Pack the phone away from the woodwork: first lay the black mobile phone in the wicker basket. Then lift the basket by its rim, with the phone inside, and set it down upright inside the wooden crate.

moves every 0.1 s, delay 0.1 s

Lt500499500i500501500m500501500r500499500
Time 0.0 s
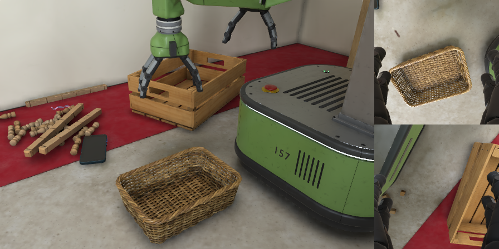C529 R549566498496600498406497533126t518426647i518574647m482574647r482426647e625519487 L489582444499600508597499524126t518574647i518426647m482426647r482574647e565512426

R503497505 L494500502t500494500i500506500m500506500r500494500
R508494512 L483501504t500488500i500512500m500512500r500488500
R513490521 L469501506499501500500t500489500i500511500m500511500r500488500
R518487529 L458501508498501500500t500491500i500511500m500511500r500489500
R521484535 L451502510498501500500t500494500i500504500m500504500r500496500
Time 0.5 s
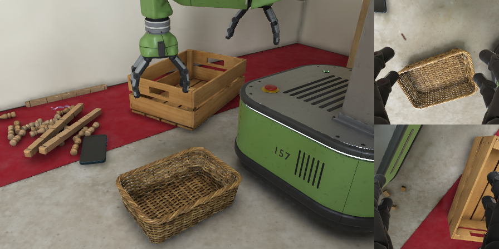C529 R553562506496600498406497533126t518426647i518574647m482574647r482426647e628519487 L478583446500600506597499523105t518561647i518440647m482440647r482560647e553514428

R523482538 L448502511498501500500t500495500i500504500m500504500r500496500
R524482539 L448502511498501501500t500501501i500508501m500508501r500492501
R524481539 L447502511498501501500t500487501i500529499m500529499r500471499
R523482538 L447502512499501501500t500499499i500500499m500500499r500500499
R521483536 L447501511498501501500t500489500i500509500m500509500r500491500
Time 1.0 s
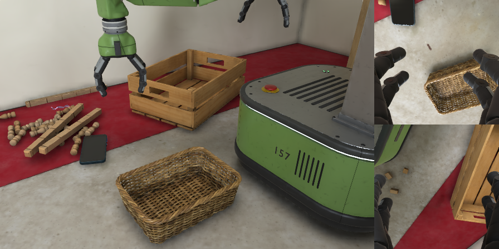C529 R565553525495600498406497533126t518426647i518574647m482574647r482426647e629516488 L450585452501600503598499522076t518550648i518458647m482458647r482541647e525511434

R518487529e498488504 L449501511498501501500t500506499i500486500m500486500r500515500e469489507
R514490522e499488503 L450501510499501501500i500490499m500490499r500510499e446478513
R509494513e500491501 L458501509499501500500i500490499m500490499r500510499e449471512
R504496506 L466499507499501501500e458469510
L482501504
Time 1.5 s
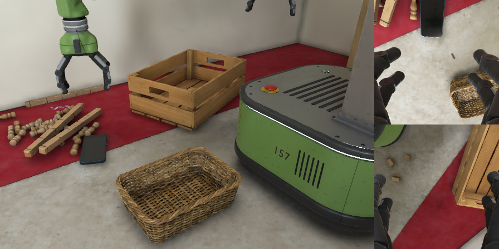C529 R571548535496600498406497533126t518426647i518574647m482574647r482426647e628512489 L428587457501600500598499520095t518556647i518445647m482445647r482555647e498499440

hold
hold
hold
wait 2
L501498500
hold
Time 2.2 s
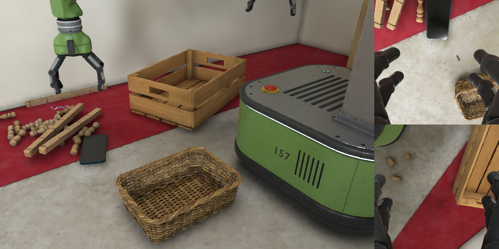C529 R571548535496600498406497533126t518426647i518574647m482574647r482426647e628512489 L426586457500600500598500520096t518556647i518445647m482445647r482555647e497497441

hold
hold
R500501500 L501500499
R500505500e500505500 L501504499e499505500
R500510500e500511500 L500509500e499511501
R501516500e500517500 L500515500e499517501
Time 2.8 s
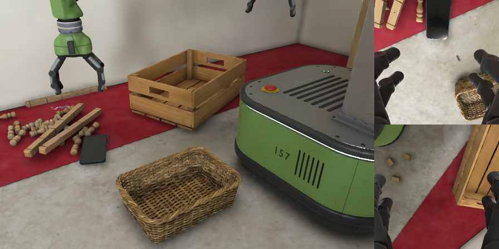C529 R571550535496600498406497533126t518426647i518574647m482574647r482426647e628514489 L426588457500600500598500520096t518556647i518444647m482444647r482555647e497499441

R501520500e500520500 L500519500e498519501
R501525500e501523500 L501524500e497519501
R500525500e500523500 L500524500e497519501
R500524500e500523500 L500523500e498521501
R500521500e500522500 L500520500e499522500
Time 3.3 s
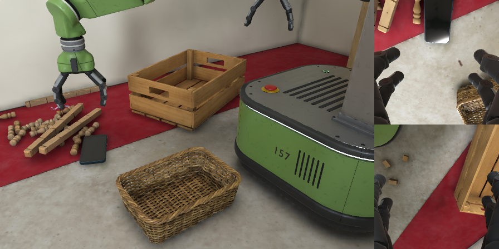C529 R571563535496600498406497533126t518426647i518574647m482574647r482426647e629525489 L426601457500600500598500520096t518556647i518444647m482444647r482555647e496509441

R501521500e500522500 L501520500e500522500
R501521500e500522500 L500520500e499521501
R501520500e500522500 L500520500e499522500
R500521500e500522500 L500521500e500523500
R500522500e500522500 L501521500e500523500
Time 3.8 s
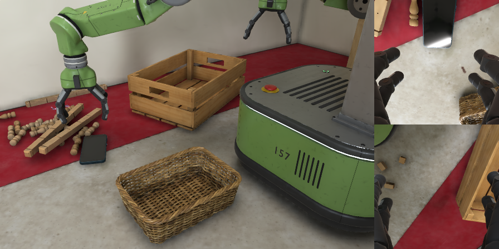C529 R571574535496600498406497533126t518426647i518574647m482574647r482426647e629536489 L426612457500600500598500520096t518556647i518444647m482444647r482555647e496521441

R500522500e500522500 L501520500e500522500
R501521500e500522500 L500520500e499521500
R501521500e500522500 L500521500e499521501
R500522500e500522500 L500521500e499522500
R500521500e500522500 L500520500e500523500
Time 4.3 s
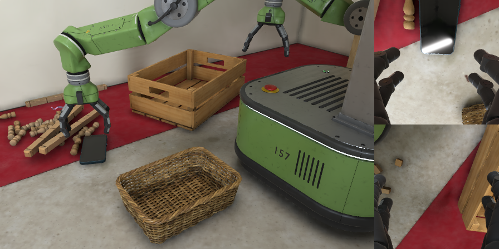C529 R571585535496600498406497533126t518426647i518574647m482574647r482426647e629548489 L426623457500600500598500520096t518556647i518444647m482444647r482555647e496532441

R500522500e500523500 L500521500e499523500
R501522500e500523500 L501521500e500523500
R500522500e500522500 L501521500e499522500
R500520500e500521500 L500520500e499521500
R500521500e500522500 L500520499e499521500
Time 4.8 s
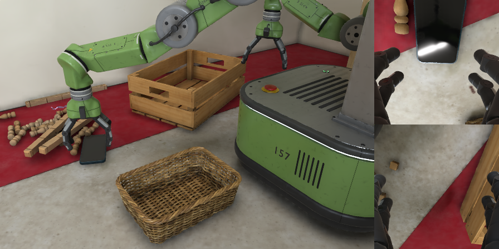C529 R571597535496600498406497533126t518426647i518574647m482574647r482426647e629559489 L426635457500600500598500520096t518556647i518444647m482444647r482555647e496543441

R501518500e500520500 L500517499e501522500
R501514500e499517501 L500513500e502522500
R500508499e499511501 L500508500e502516500
hold
hold
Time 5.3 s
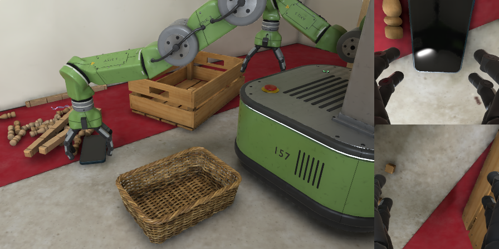C529 R571603535496600498406497533126t518426647i518574647m482574647r482426647e628566489 L426641457500600500598500520096t518556647i518444647m482444647r482555647e497552441

hold
hold
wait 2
L501502501
L501504501500501500500
L501505501
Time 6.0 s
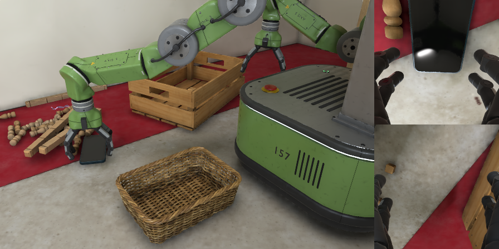C529 R571603535496600498406497533126t518426647i518574647m482574647r482426647e628566489 L426642457500600500598500520096t518556647i518444647m482444647r482555647e496552441

L500505501
L500505501
L500505501500501500500
L500504501
L501505500
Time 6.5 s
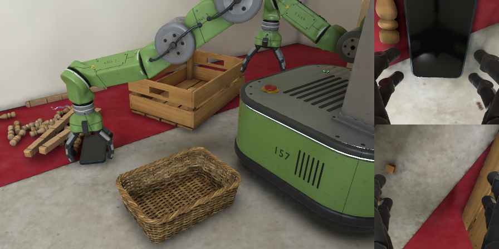C529 R571603535496600498406497533126t518426647i518574647m482574647r482426647e628566489 L426645458500600500598500518096t518556647i518444647m482444647r482555647e494550442

L500505500
L500505499
L501499500
hold
Li500498500
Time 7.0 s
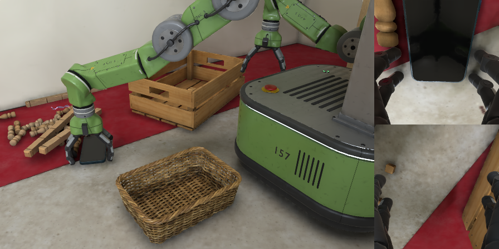C529 R571603535496600498406497533126t518426647i518574647m482574647r482426647e628566489 L426646458500600500598500518096t518556647i518445646m482444647r482555647e494550442

hold
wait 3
L500500500t500497500i500503500m500503500r500497500
Lt500495500i500505500m500505500r500495500
Lt500495500i500506500m500505500r500495500
Li500506500m500505500r500495500
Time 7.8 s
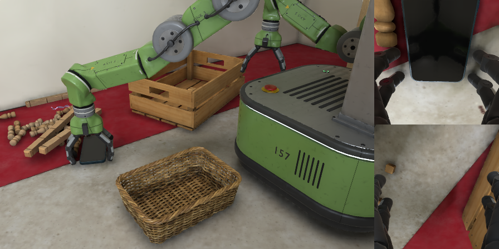C529 R571603535496600498406497533126t518426647i518574647m482574647r482426647e628566489 L426646458500600500598500518091t518552647i518446646m482448647r482552647e494550442

Lt500498500i500506501m500505500r500495500
Li500506501m500505500r500495500
Lt500498500i500506501m500505500r500495500
Lt500497500m500505500r500495500
Lt500496500i500505500m500505500r500499500
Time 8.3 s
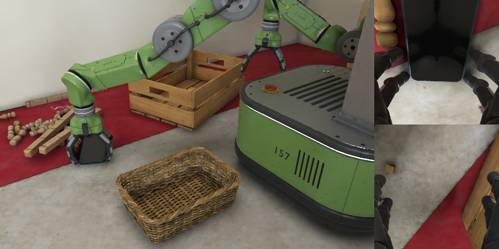C529 R571603535496600498406497533126t518426647i518574647m482574647r482426647e628566489 L426646458499600500598500518084t518549647i518449647m482454647r482546647e494550442

Li500505500m500501500
Lt500501500i500505500m500499500
Li500506500
hold
Li500506500
Li500506501
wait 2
Lt500496500i500506500m500506500r500494500
Lt500488500i500517499m500517499r500483499
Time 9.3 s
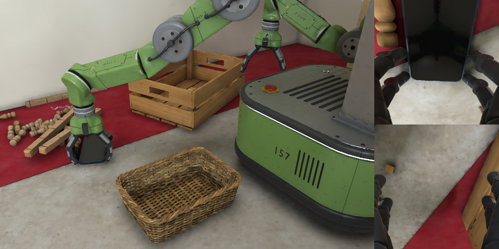C529 R571603535496600498406497533126t518426647i518574647m482574647r482426647e628566489 L426646458499600501598501518078t518548647i518454647m482454647r482546647e494550442

Lt500481498i500527496m500526496r500474496
Lt500482498i500529496m500528496r500473496
hold
Li500528496
L502500499
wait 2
R500499500
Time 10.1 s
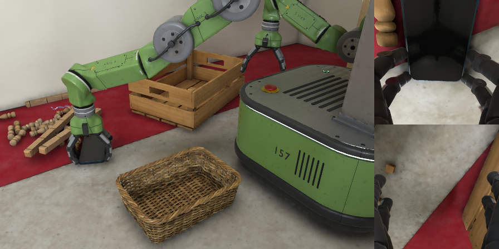C529 R571603535496600498406497533126t518426647i518574647m482574647r482426647e628566489 L426646458499600501598501518073t519545647i518456646m482456647r482544646e494550442

R500494500e500495500 L501495500e498493501
R500486500e500486500 L501486500e498485501
R500478500e500479500 L500476500e500479501
R501474500e500476500 L499471500e501477500
R501475500e500476500 L500472500e501477500
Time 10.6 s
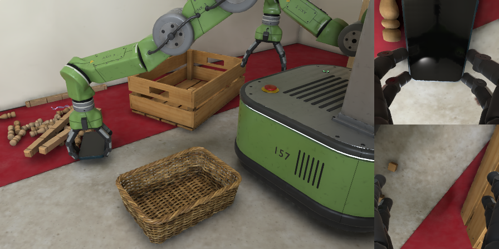C529 R571595535496600498406497533126t518426647i518574647m482574647r482426647e628559489 L426639457500600500598500518073t519545647i518456647m482456647r482544646e494543442

R500480500e500478500 L500477500e498475501
R500488500 L500487500e497482501
L500495500e498492501
hold
hold
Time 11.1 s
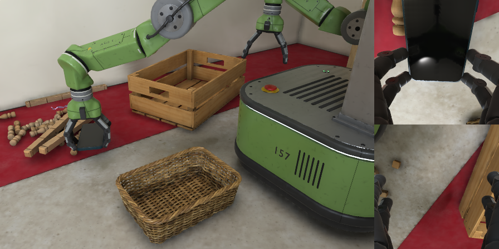C529 R571589535496600498406497533126t518426647i518574647m482574647r482426647e628552489 L426633457500600500598500518073t519545647i518456647m482456647r482544646e493536442

hold
L501489499
L503481497500501500500
L510474491500505500500
L518473483501510500500
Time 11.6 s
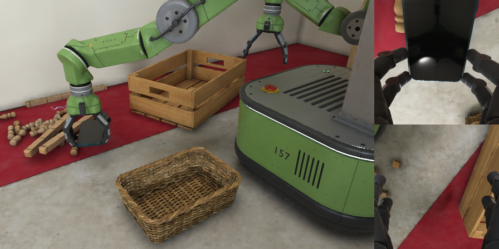C529 R571589535496600498406497533126t518426647i518574647m482574647r482426647e628553489 L428627456500600500599500515073t519545647i518456647m482456647r482544646e499540440

L528479473501515500500
L534487467500518500500
L538494464500520500500
L537496464500521500500
L537497463500521499500
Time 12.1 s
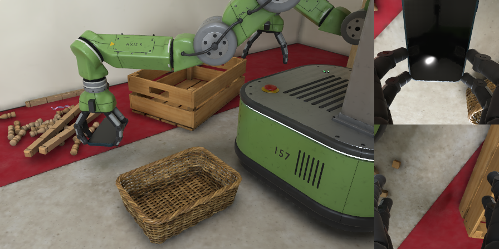C529 R571589535496600498406497533126t518426647i518574647m482574647r482426647e628552489 L444620440499600500599501484073t519545647i518456647m482456647r482544646e521550432

L537496463500520499500
L537496463500520500500
L537497465500520500500
L537497465500520499500
L537497464499520499500
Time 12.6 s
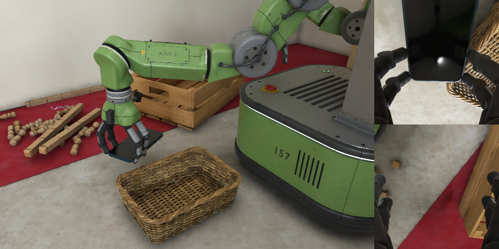C529 R571589535496600498406497533126t518426647i518574647m482574647r482426647e628553489 L463619421499600501586501450073t519545647i518456647m482456647r482544646e540555428

L537496464499520500500
L537497465500520500500
L534497467500518499500
L531497470500516499500
L524497477499513499500
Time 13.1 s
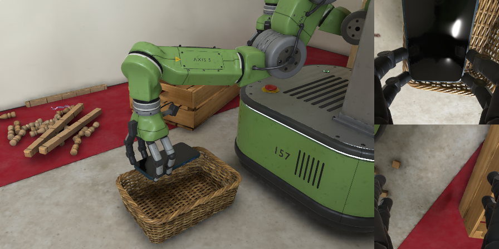C529 R571589535496600498406497533126t518426647i518574647m482574647r482426647e628553489 L481618404499600501565501424073t519545647i518456647m482456647r482544646e554555429

L517498484499510499500
L509499492
hold
L500499499500500500500
hold
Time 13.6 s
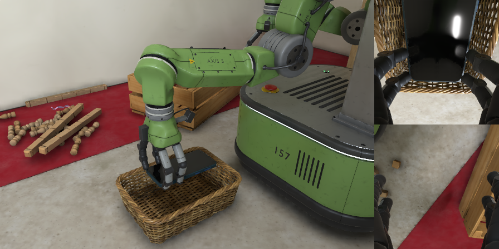C529 R571589535496600498406497533126t518426647i518574647m482574647r482426647e628553489 L485617400500600500558500419073t519545647i518456647m482456647r482544646e556555431

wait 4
L499500500
hold
hold
hold
L500508500
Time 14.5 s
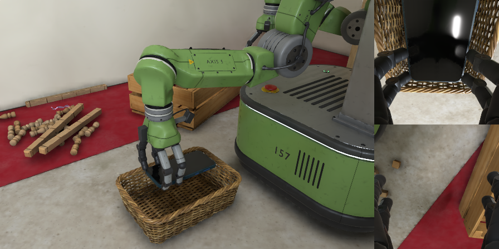C529 R571589535496600498406497533126t518426647i518574647m482574647r482426647e628553489 L485618400500600500558500419073t519545647i518456647m482456647r482544646e556555430

L500519500
L500532500
L500539500
L500541500
L500536500
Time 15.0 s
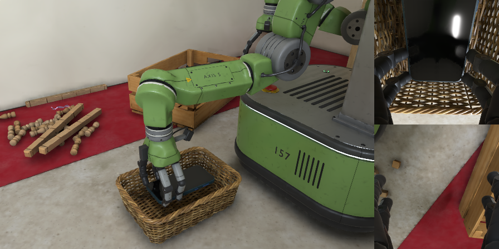C529 R571589535496600498406497533126t518426647i518574647m482574647r482426647e628553489 L485634399500600500558500419073t519545647i518456647m482456647r482544646e554558430

L501526500
L501518501
L500511500500500500500
L500509500t500487499i500521498m500520498r500480498
Lt500496500i500507500m500507500r500493500
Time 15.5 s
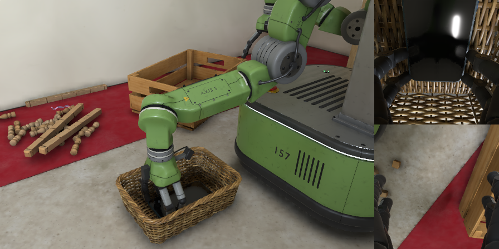C529 R571589535496600498406497533126t518426647i518574647m482574647r482426647e628553489 L485644399500600500558500419073t519545647i518456647m482456647r482544647e552559429

Lt500501500i500499500m500499500r500501500
Lt500501500i500499500m500499500r500501500
Lt500502500i500498500m500498500r500501500
Lt500502500i500498500m500498500r500502500
Lt500505500i500495500m500494500r500506500
Li500495500r500506500
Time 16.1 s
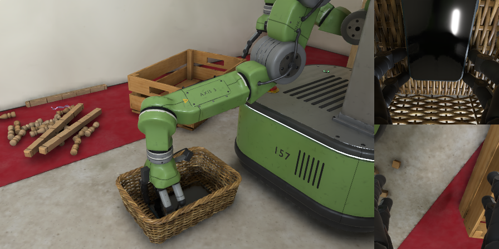C529 R571589535496600498406497533126t518426647i518574647m482574647r482426647e628552489 L485644399500600500558500419080t519548647i518453647m482453647r482547647e552559429

hold
hold
hold
hold
L500489500
L500476500t500494500i500502500m500502500r500498500
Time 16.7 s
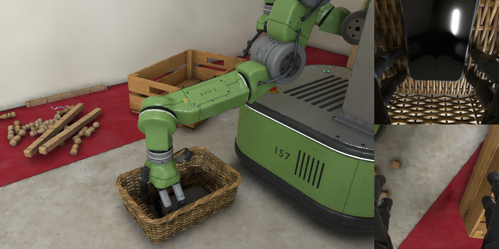C529 R571589535496600498406497533126t518426647i518574647m482574647r482426647e628553489 L485643400500600500558500419088t519552647i518448647m482448647r482552647e552559429

L500461500t500489500i500508500m500508500r500492500
L500453500t500487500i500512500m500512500r500488500e507497503
L499449499499496499500t500492500i500512500m500512500r500488500e502497501
L497453498499492498500i500512500m500512500r500488500e496497498
L495469496499488496500t500498500i500512500m500512500r500488500
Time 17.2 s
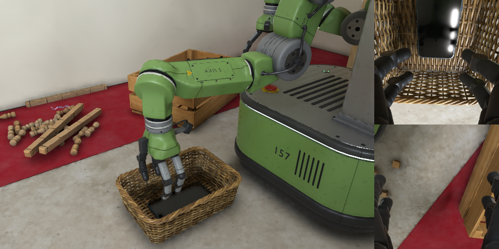C529 R571589535496600498406497533126t518426647i518574647m482574647r482426647e628553489 L484620399501600499562499422061t519539647i518462647m482462647r482538647e555557430

L493486495499484495500t500492500i500505500m500505500r500495500
L493497495498482494500t500495500i500505500m500505500r500495500
L492499495498482495500t500495500i500503500m500503500r500497500
L493500495499482495500t500498499i500503499m500503499r500497499
L493500495500482495500t500492498i500511497m500511497r500489497
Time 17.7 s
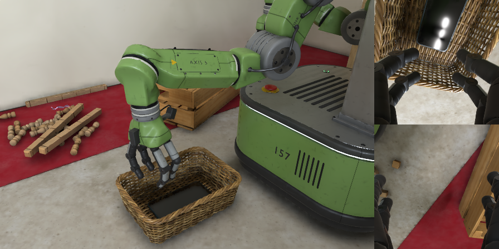C529 R571589535496600498406497533126t518426647i518574647m482574647r482426647e628553489 L481617397510599498582491444046t519532647i518470647m482470647r482530647e546555426

L492500494500481495500t500498500i500502500m500502500r500498500
L492499494500482495500t500493499i500509498m500509498r500491498
L493499494500482495500t500501501i500495501m500496501r500504501
L493499495500482495500r500504501
L493499495500482495500
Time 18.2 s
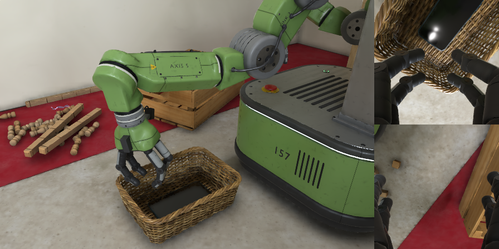C529 R571589535496600498406497533126t518426647i518574647m482574647r482426647e628553489 L477617394519598503595482473038t519528646i518473646m482474646r482526646e536553422

L493500495501482495500m500497501
L493500494502482495500
L493499494502482495500
L493499494502482495500
L492499494502482496500
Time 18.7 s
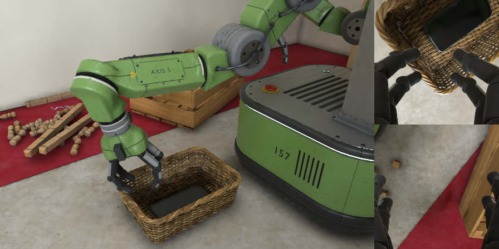C529 R571589535496600498406497533126t518426647i518574647m482574647r482426647e628553489 L474617392526596513596473504042t519529647i518471646m482471647r482528646e526549417

L493500494503482496500
L493499494503482496500
L493499494504482496500
L493499493504482497500
L494500494504482497500
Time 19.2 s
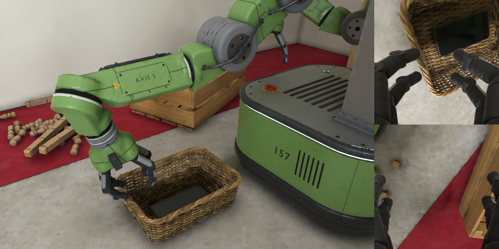C529 R571589535496600498406497533126t518426647i518574647m482574647r482426647e628553489 L470617389527592527588465532042t519529647i518471646m482471647r482528646e518544409

L494500495503484497500
L495499495503487498500
L497499497502490499500
L499499498
hold
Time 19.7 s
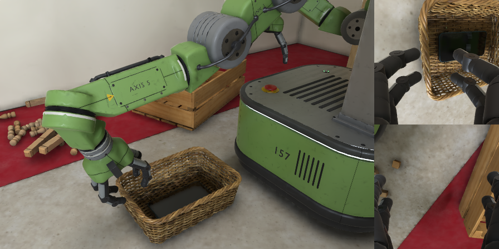C529 R571589535496600498406497533126t518426647i518574647m482574647r482426647e628553489 L468617387524590537578460548042t519529647i518471646m482471647r482528646e515541405

hold
L500499500500500500500
hold
L500501500
L501508500
L501516500500499500500
L501523500
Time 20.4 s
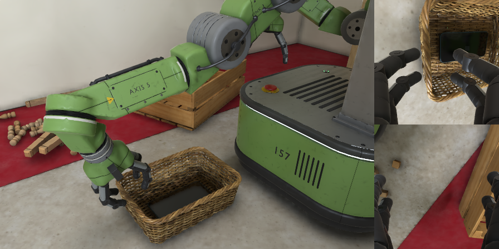C529 R571589535496600498406497533126t518426647i518574647m482574647r482426647e628553489 L468621387524590537577460549042t519529647i518471646m482471647r482528646e515542404

L501528500
L502530500500500501500
L502528501t500497500i500502500m500503500r500497500
L503523502t500495500i500504500m500505500r500495500
L502517502t500495500m500505500
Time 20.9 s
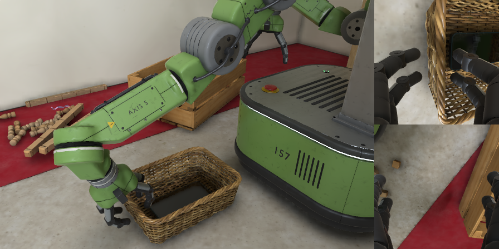C529 R571589535496600498406497533126t518426647i518574647m482574647r482426647e628553489 L469635387523590538577459549038t519526647i518472646m482473647r482526646e511543402

L502509502t500495500i500504500m500505500r500495500
L501503501i500504500m500504500
Li500504500
Lt500497499m500504499r500496499
Lt500497500m500503500r500498500
Lt500495500i500504500m500505500r500496500
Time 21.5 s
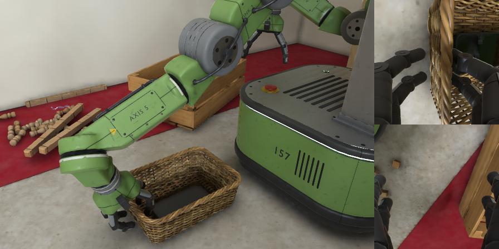C529 R571589535496600498406497533126t518426647i518574647m482574647r482426647e628553489 L470638388523590537577460549026t519520646i518478646m482480646r482520646e511544402

Lm500504500r500496500
Lt500495500i500504500m500505500r500496500
Lt500495500i500504500m500505500r500496500
Lt500495500i500504500m500505500r500496500
Lt500495500i500504500m500505500r500496500
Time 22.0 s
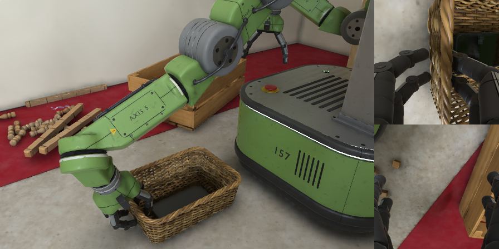C529 R571589535496600498406497533126t518426647i518574647m482574647r482426647e628553489 L469638388523590537577460549013t519512646i518483646m482486647r482515646e511544402

L500499500t500495500i500504500m500500499r500496500
Lt500495500i500504500m500499499r500496500
Lt500501500i500504500r500496500
Li500499500r500496500
Lr500496500
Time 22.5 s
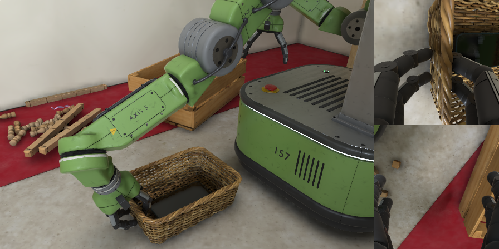C529 R571589535496600498406497533126t518426647i518574647m482574647r482426647e628553489 L469638388523590537577460549007t519509647i518487647m482486646r482510646e511544402

Lt500493497i500510496m500508497r500492496
Lt500479489i500529485m500527486r500474484
Lt500469480i500543470m500541472r500460469
Lt500468477i500546465m500543467r500457464
L500498500i500544466m500542469
L500493500502500498500i500544467r500458465
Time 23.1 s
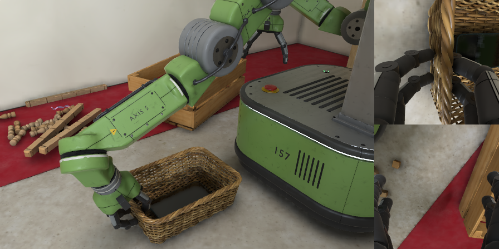C529 R571589535496600498406497533126t518426647i518574647m482574647r482426647e628553489 L469638388523590537577460549001t519507645i518489645m482489644r482507645e511544402

L499486499503500495500
L498474498505500493500e487488491
L498464499506500493500
L498453498505500494500
L497443498
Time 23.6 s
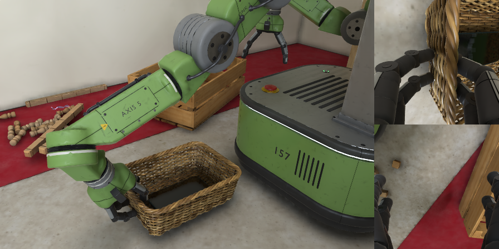C529 R571589535496600498406497533126t518426647i518574647m482574647r482426647e628553489 L469627387529586542574452547002t519507646i518489645m482489644r482507646e509540400

L496440498
L496440499
L496442505502500497500
L495445513
L493455528503499497500
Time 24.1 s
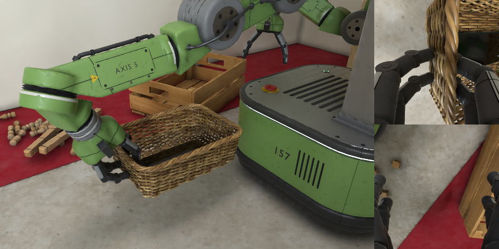C529 R571589535496600498406497533126t518426647i518574647m482574647r482426647e628553489 L467598388530585542574451547002t519507646i518489645m482489644r482507646e511526403

L492468542503497497500e501479517
L492482552
L492492556502497498500t500467476m500541470
L493498557502496498500
L493499558502496499500
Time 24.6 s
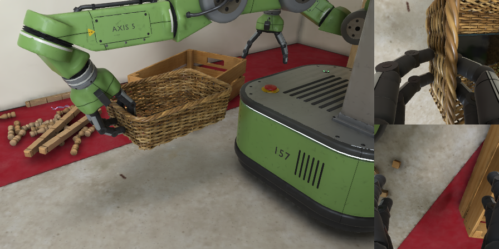C529 R571589535496600498406497533126t518426647i518574647m482574647r482426647e628552489 L462587411529585544571450549002t519507646i518489645m482489644r482507646e515521414

L493498557502497499500
L493498557502497499500e502503518
L494498558502496498500e502505518
L496498558503496498500
L498498558503496499500
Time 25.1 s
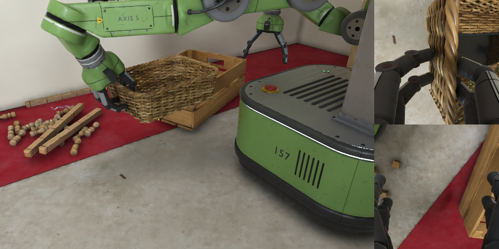C529 R571589535496600498406497533126t518426647i518574647m482574647r482426647e628553489 L459587441527585546568449554002t519507646i518489645m482489644r482507646e518523424

L501498558502496499500
L504498557502496499500
L506497558502496499500
L509498556502496499500m500541471r500457463
L511497556502496499500
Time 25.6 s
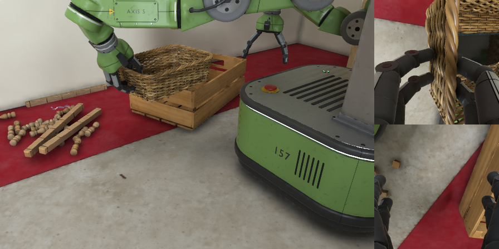C529 R571589535496600498406497533126t518426647i518574647m482574647r482426647e628553489 L460587471524585548564449558002t519507646i518489645m482489644r482507646e522525433

L513497556503496499500
Re500499500 L515497556502496499500e508507513
L517498555502496499500e508506513
L519498554502496499500e508504512
L521497554503496499500
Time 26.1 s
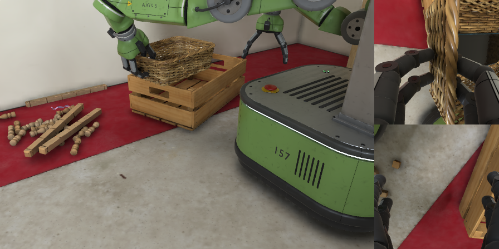C529 R571589535496600498406497533126t518426647i518574647m482574647r482426647e628552489 L468587499521585549560450562002t519507646i518489645m482489645r482507646e526527440

L523497553503496499500
L524497553502496499500
L525497552502496499500
L526498551502496499500
L527497549503496500500
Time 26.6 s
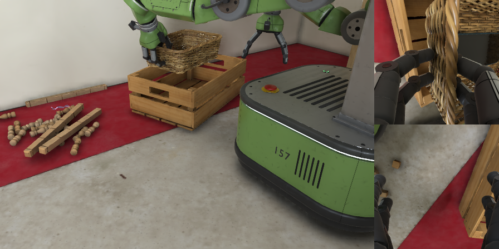C529 R571589535496600498406497533126t518426647i518574647m482574647r482426647e628552489 L480587526518585550556450566002t519507646i518489645m482489645r482507646e529527447

L525497545503496500500
L522497539503497499500
L517496531502498499500
L513497522502498499500
L506497512
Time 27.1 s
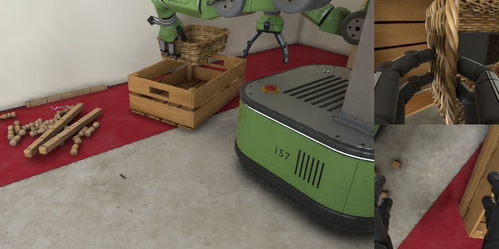C529 R571589535496600498406497533126t518426647i518574647m482574647r482426647e628552489 L491587546514585551553450568002t519507646i518489645m482489645r482507646e531527455

L503498504
hold
L500497500503500499500
hold
L500498499503500498500
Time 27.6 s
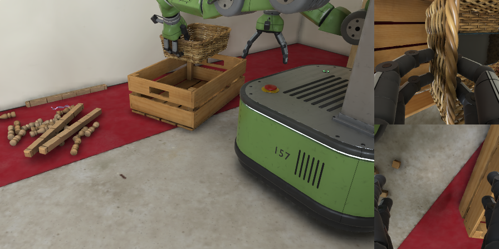C529 R571589535496600498406497533126t518426647i518574647m482574647r482426647e628552489 L493587548514584552552449568002t519507646i518489645m482489645r482507646e531527455

L500498499
Lt500466475i500543468m500540472
hold
hold
L500509500
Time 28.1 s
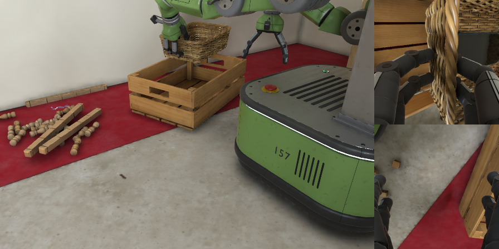C529 R571589535496600498406497533126t518426647i518574647m482574647r482426647e628552489 L492587548515584553552448568002t519507646i518489645m482489645r482507646e531527455

L500522500
L500535499
L500540500
L500544499
L500545499
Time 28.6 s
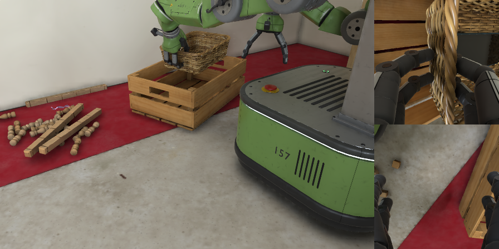C529 R571589535496600498406497533126t518426647i518574647m482574647r482426647e628552489 L493603548515584553552448568002t519507646i518489645m482489645r482507646e529533457

L500544499
L500544499
L500541500500500501500
L500537500498500502500
L500526500497499503500
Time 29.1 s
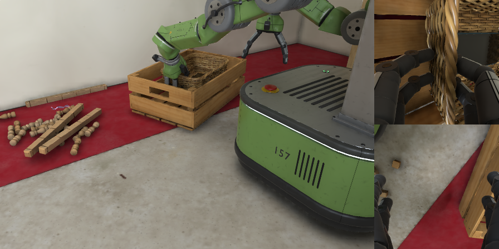C529 R571589535496600498406497533126t518426647i518574647m482574647r482426647e628552489 L492626548514585551553449568002t519507646i518489645m482489645r482507646e525538462

L501516500497499503500
L501508501497500502500
L500506500497500502500
hold
hold
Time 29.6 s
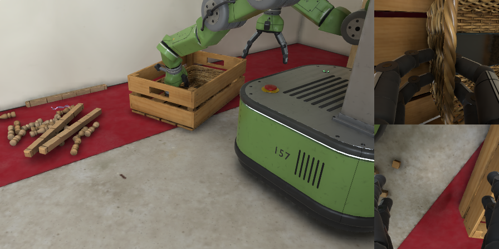C529 R571589535496600498406497533126t518426647i518574647m482574647r482426647e628552489 L492634548509589545555458572002t519507645i518489645m482489644r482507645e525538466

hold
L501499500499500500500t500474483i500535478m500532481r500465475
Lt500490495i500513494m500512495r500487493
L500499500t500501500i500500501m500500501r500501500
Lt500501500i500499500m500499500r500501500
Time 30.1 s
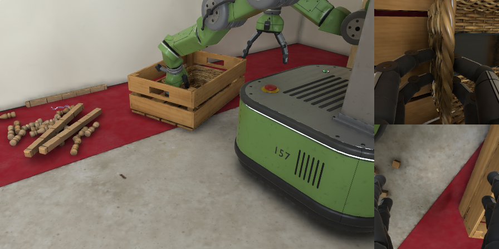C529 R571589535496600498406497533126t518426647i518574647m482574647r482426647e628552489 L493634548509589544555459573003t519507646i518488646m482488645r482507646e525538467

Lt500501500i500499500m500499500r500501500
Lt500501499i500498499m500498499r500501499
Lt500506500i500495500m500494500r500506500
Lt500515500i500487500m500486501r500515500
Lt500516501i500486501m500485502r500516501
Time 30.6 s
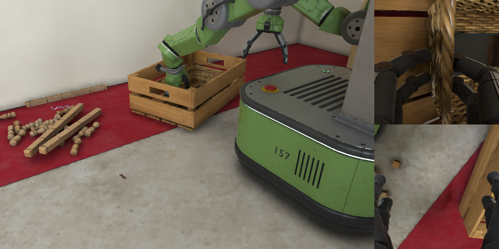C529 R571589535496600498406497533126t518426647i518574647m482574647r482426647e628552489 L492634548509589544554458573019t519516646i518482646m482481645r482515646e525538467

Li500491501m500490501
Lt500504500m500497500
Lm500501500
L500498500
L499490498m500501500
L498480497
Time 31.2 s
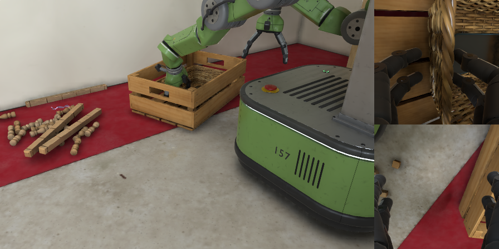C529 R571589535496600498406497533126t518426647i518574647m482574647r482426647e628552489 L492634548509589544554458573038t519527646i518473647m482473646r482527647e525537466

L499468497
L500459499
L500452499e509489487
L501450499e508491488
Re500500500 L503450497e508488488
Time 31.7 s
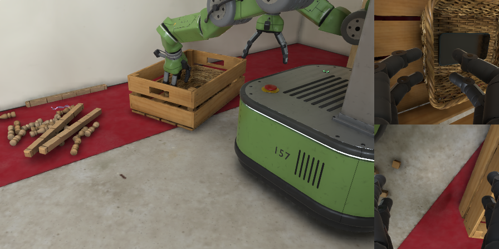C529 R571589535496600498406497533126t518426647i518574647m482574647r482426647e628552489 L492615547509589544554458573038t519527646i518473647m482473646r482527647e529533459

L505451494
L507454491
L508458489
L507467490
L506477492
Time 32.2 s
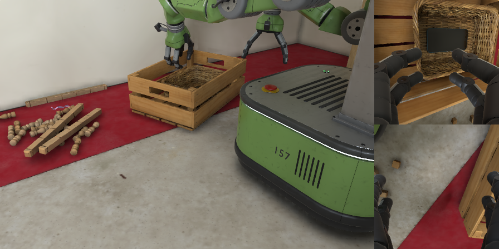C529 R571589535496600498406497533126t518426647i518574647m482574647r482426647e628552489 L495592543509589544554458573038t519527646i518473647m482473646r482527647e534527452

L504488496
hold
L500499500
hold
hold
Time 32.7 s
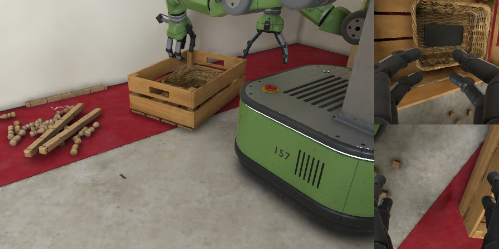C529 R571589535496600498406497533126t518426647i518574647m482574647r482426647e628552489 L496587541509589544554458573038t519527646i518473647m482473646r482527647e535526451

hold
hold
hold
hold
hold
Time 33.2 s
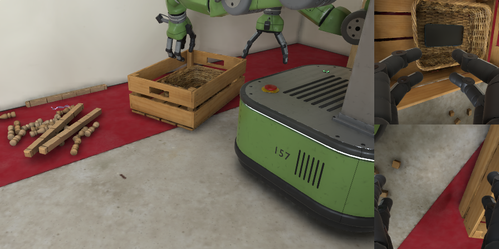C529 R571589535496600498406497533126t518426647i518574647m482574647r482426647e628552489 L496587541509589544554458573038t519527646i518473647m482473646r482527647e535526451

hold
hold
hold
hold
hold
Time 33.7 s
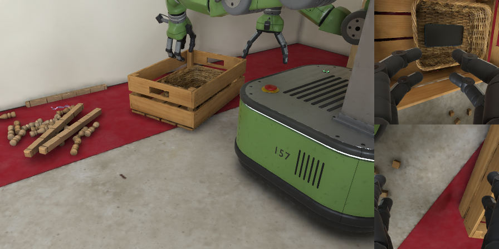C529 R571589535496600498406497533126t518426647i518574647m482574647r482426647e628552489 L496587541509589544554458573038t519527646i518473647m482473646r482527647e535526452

done
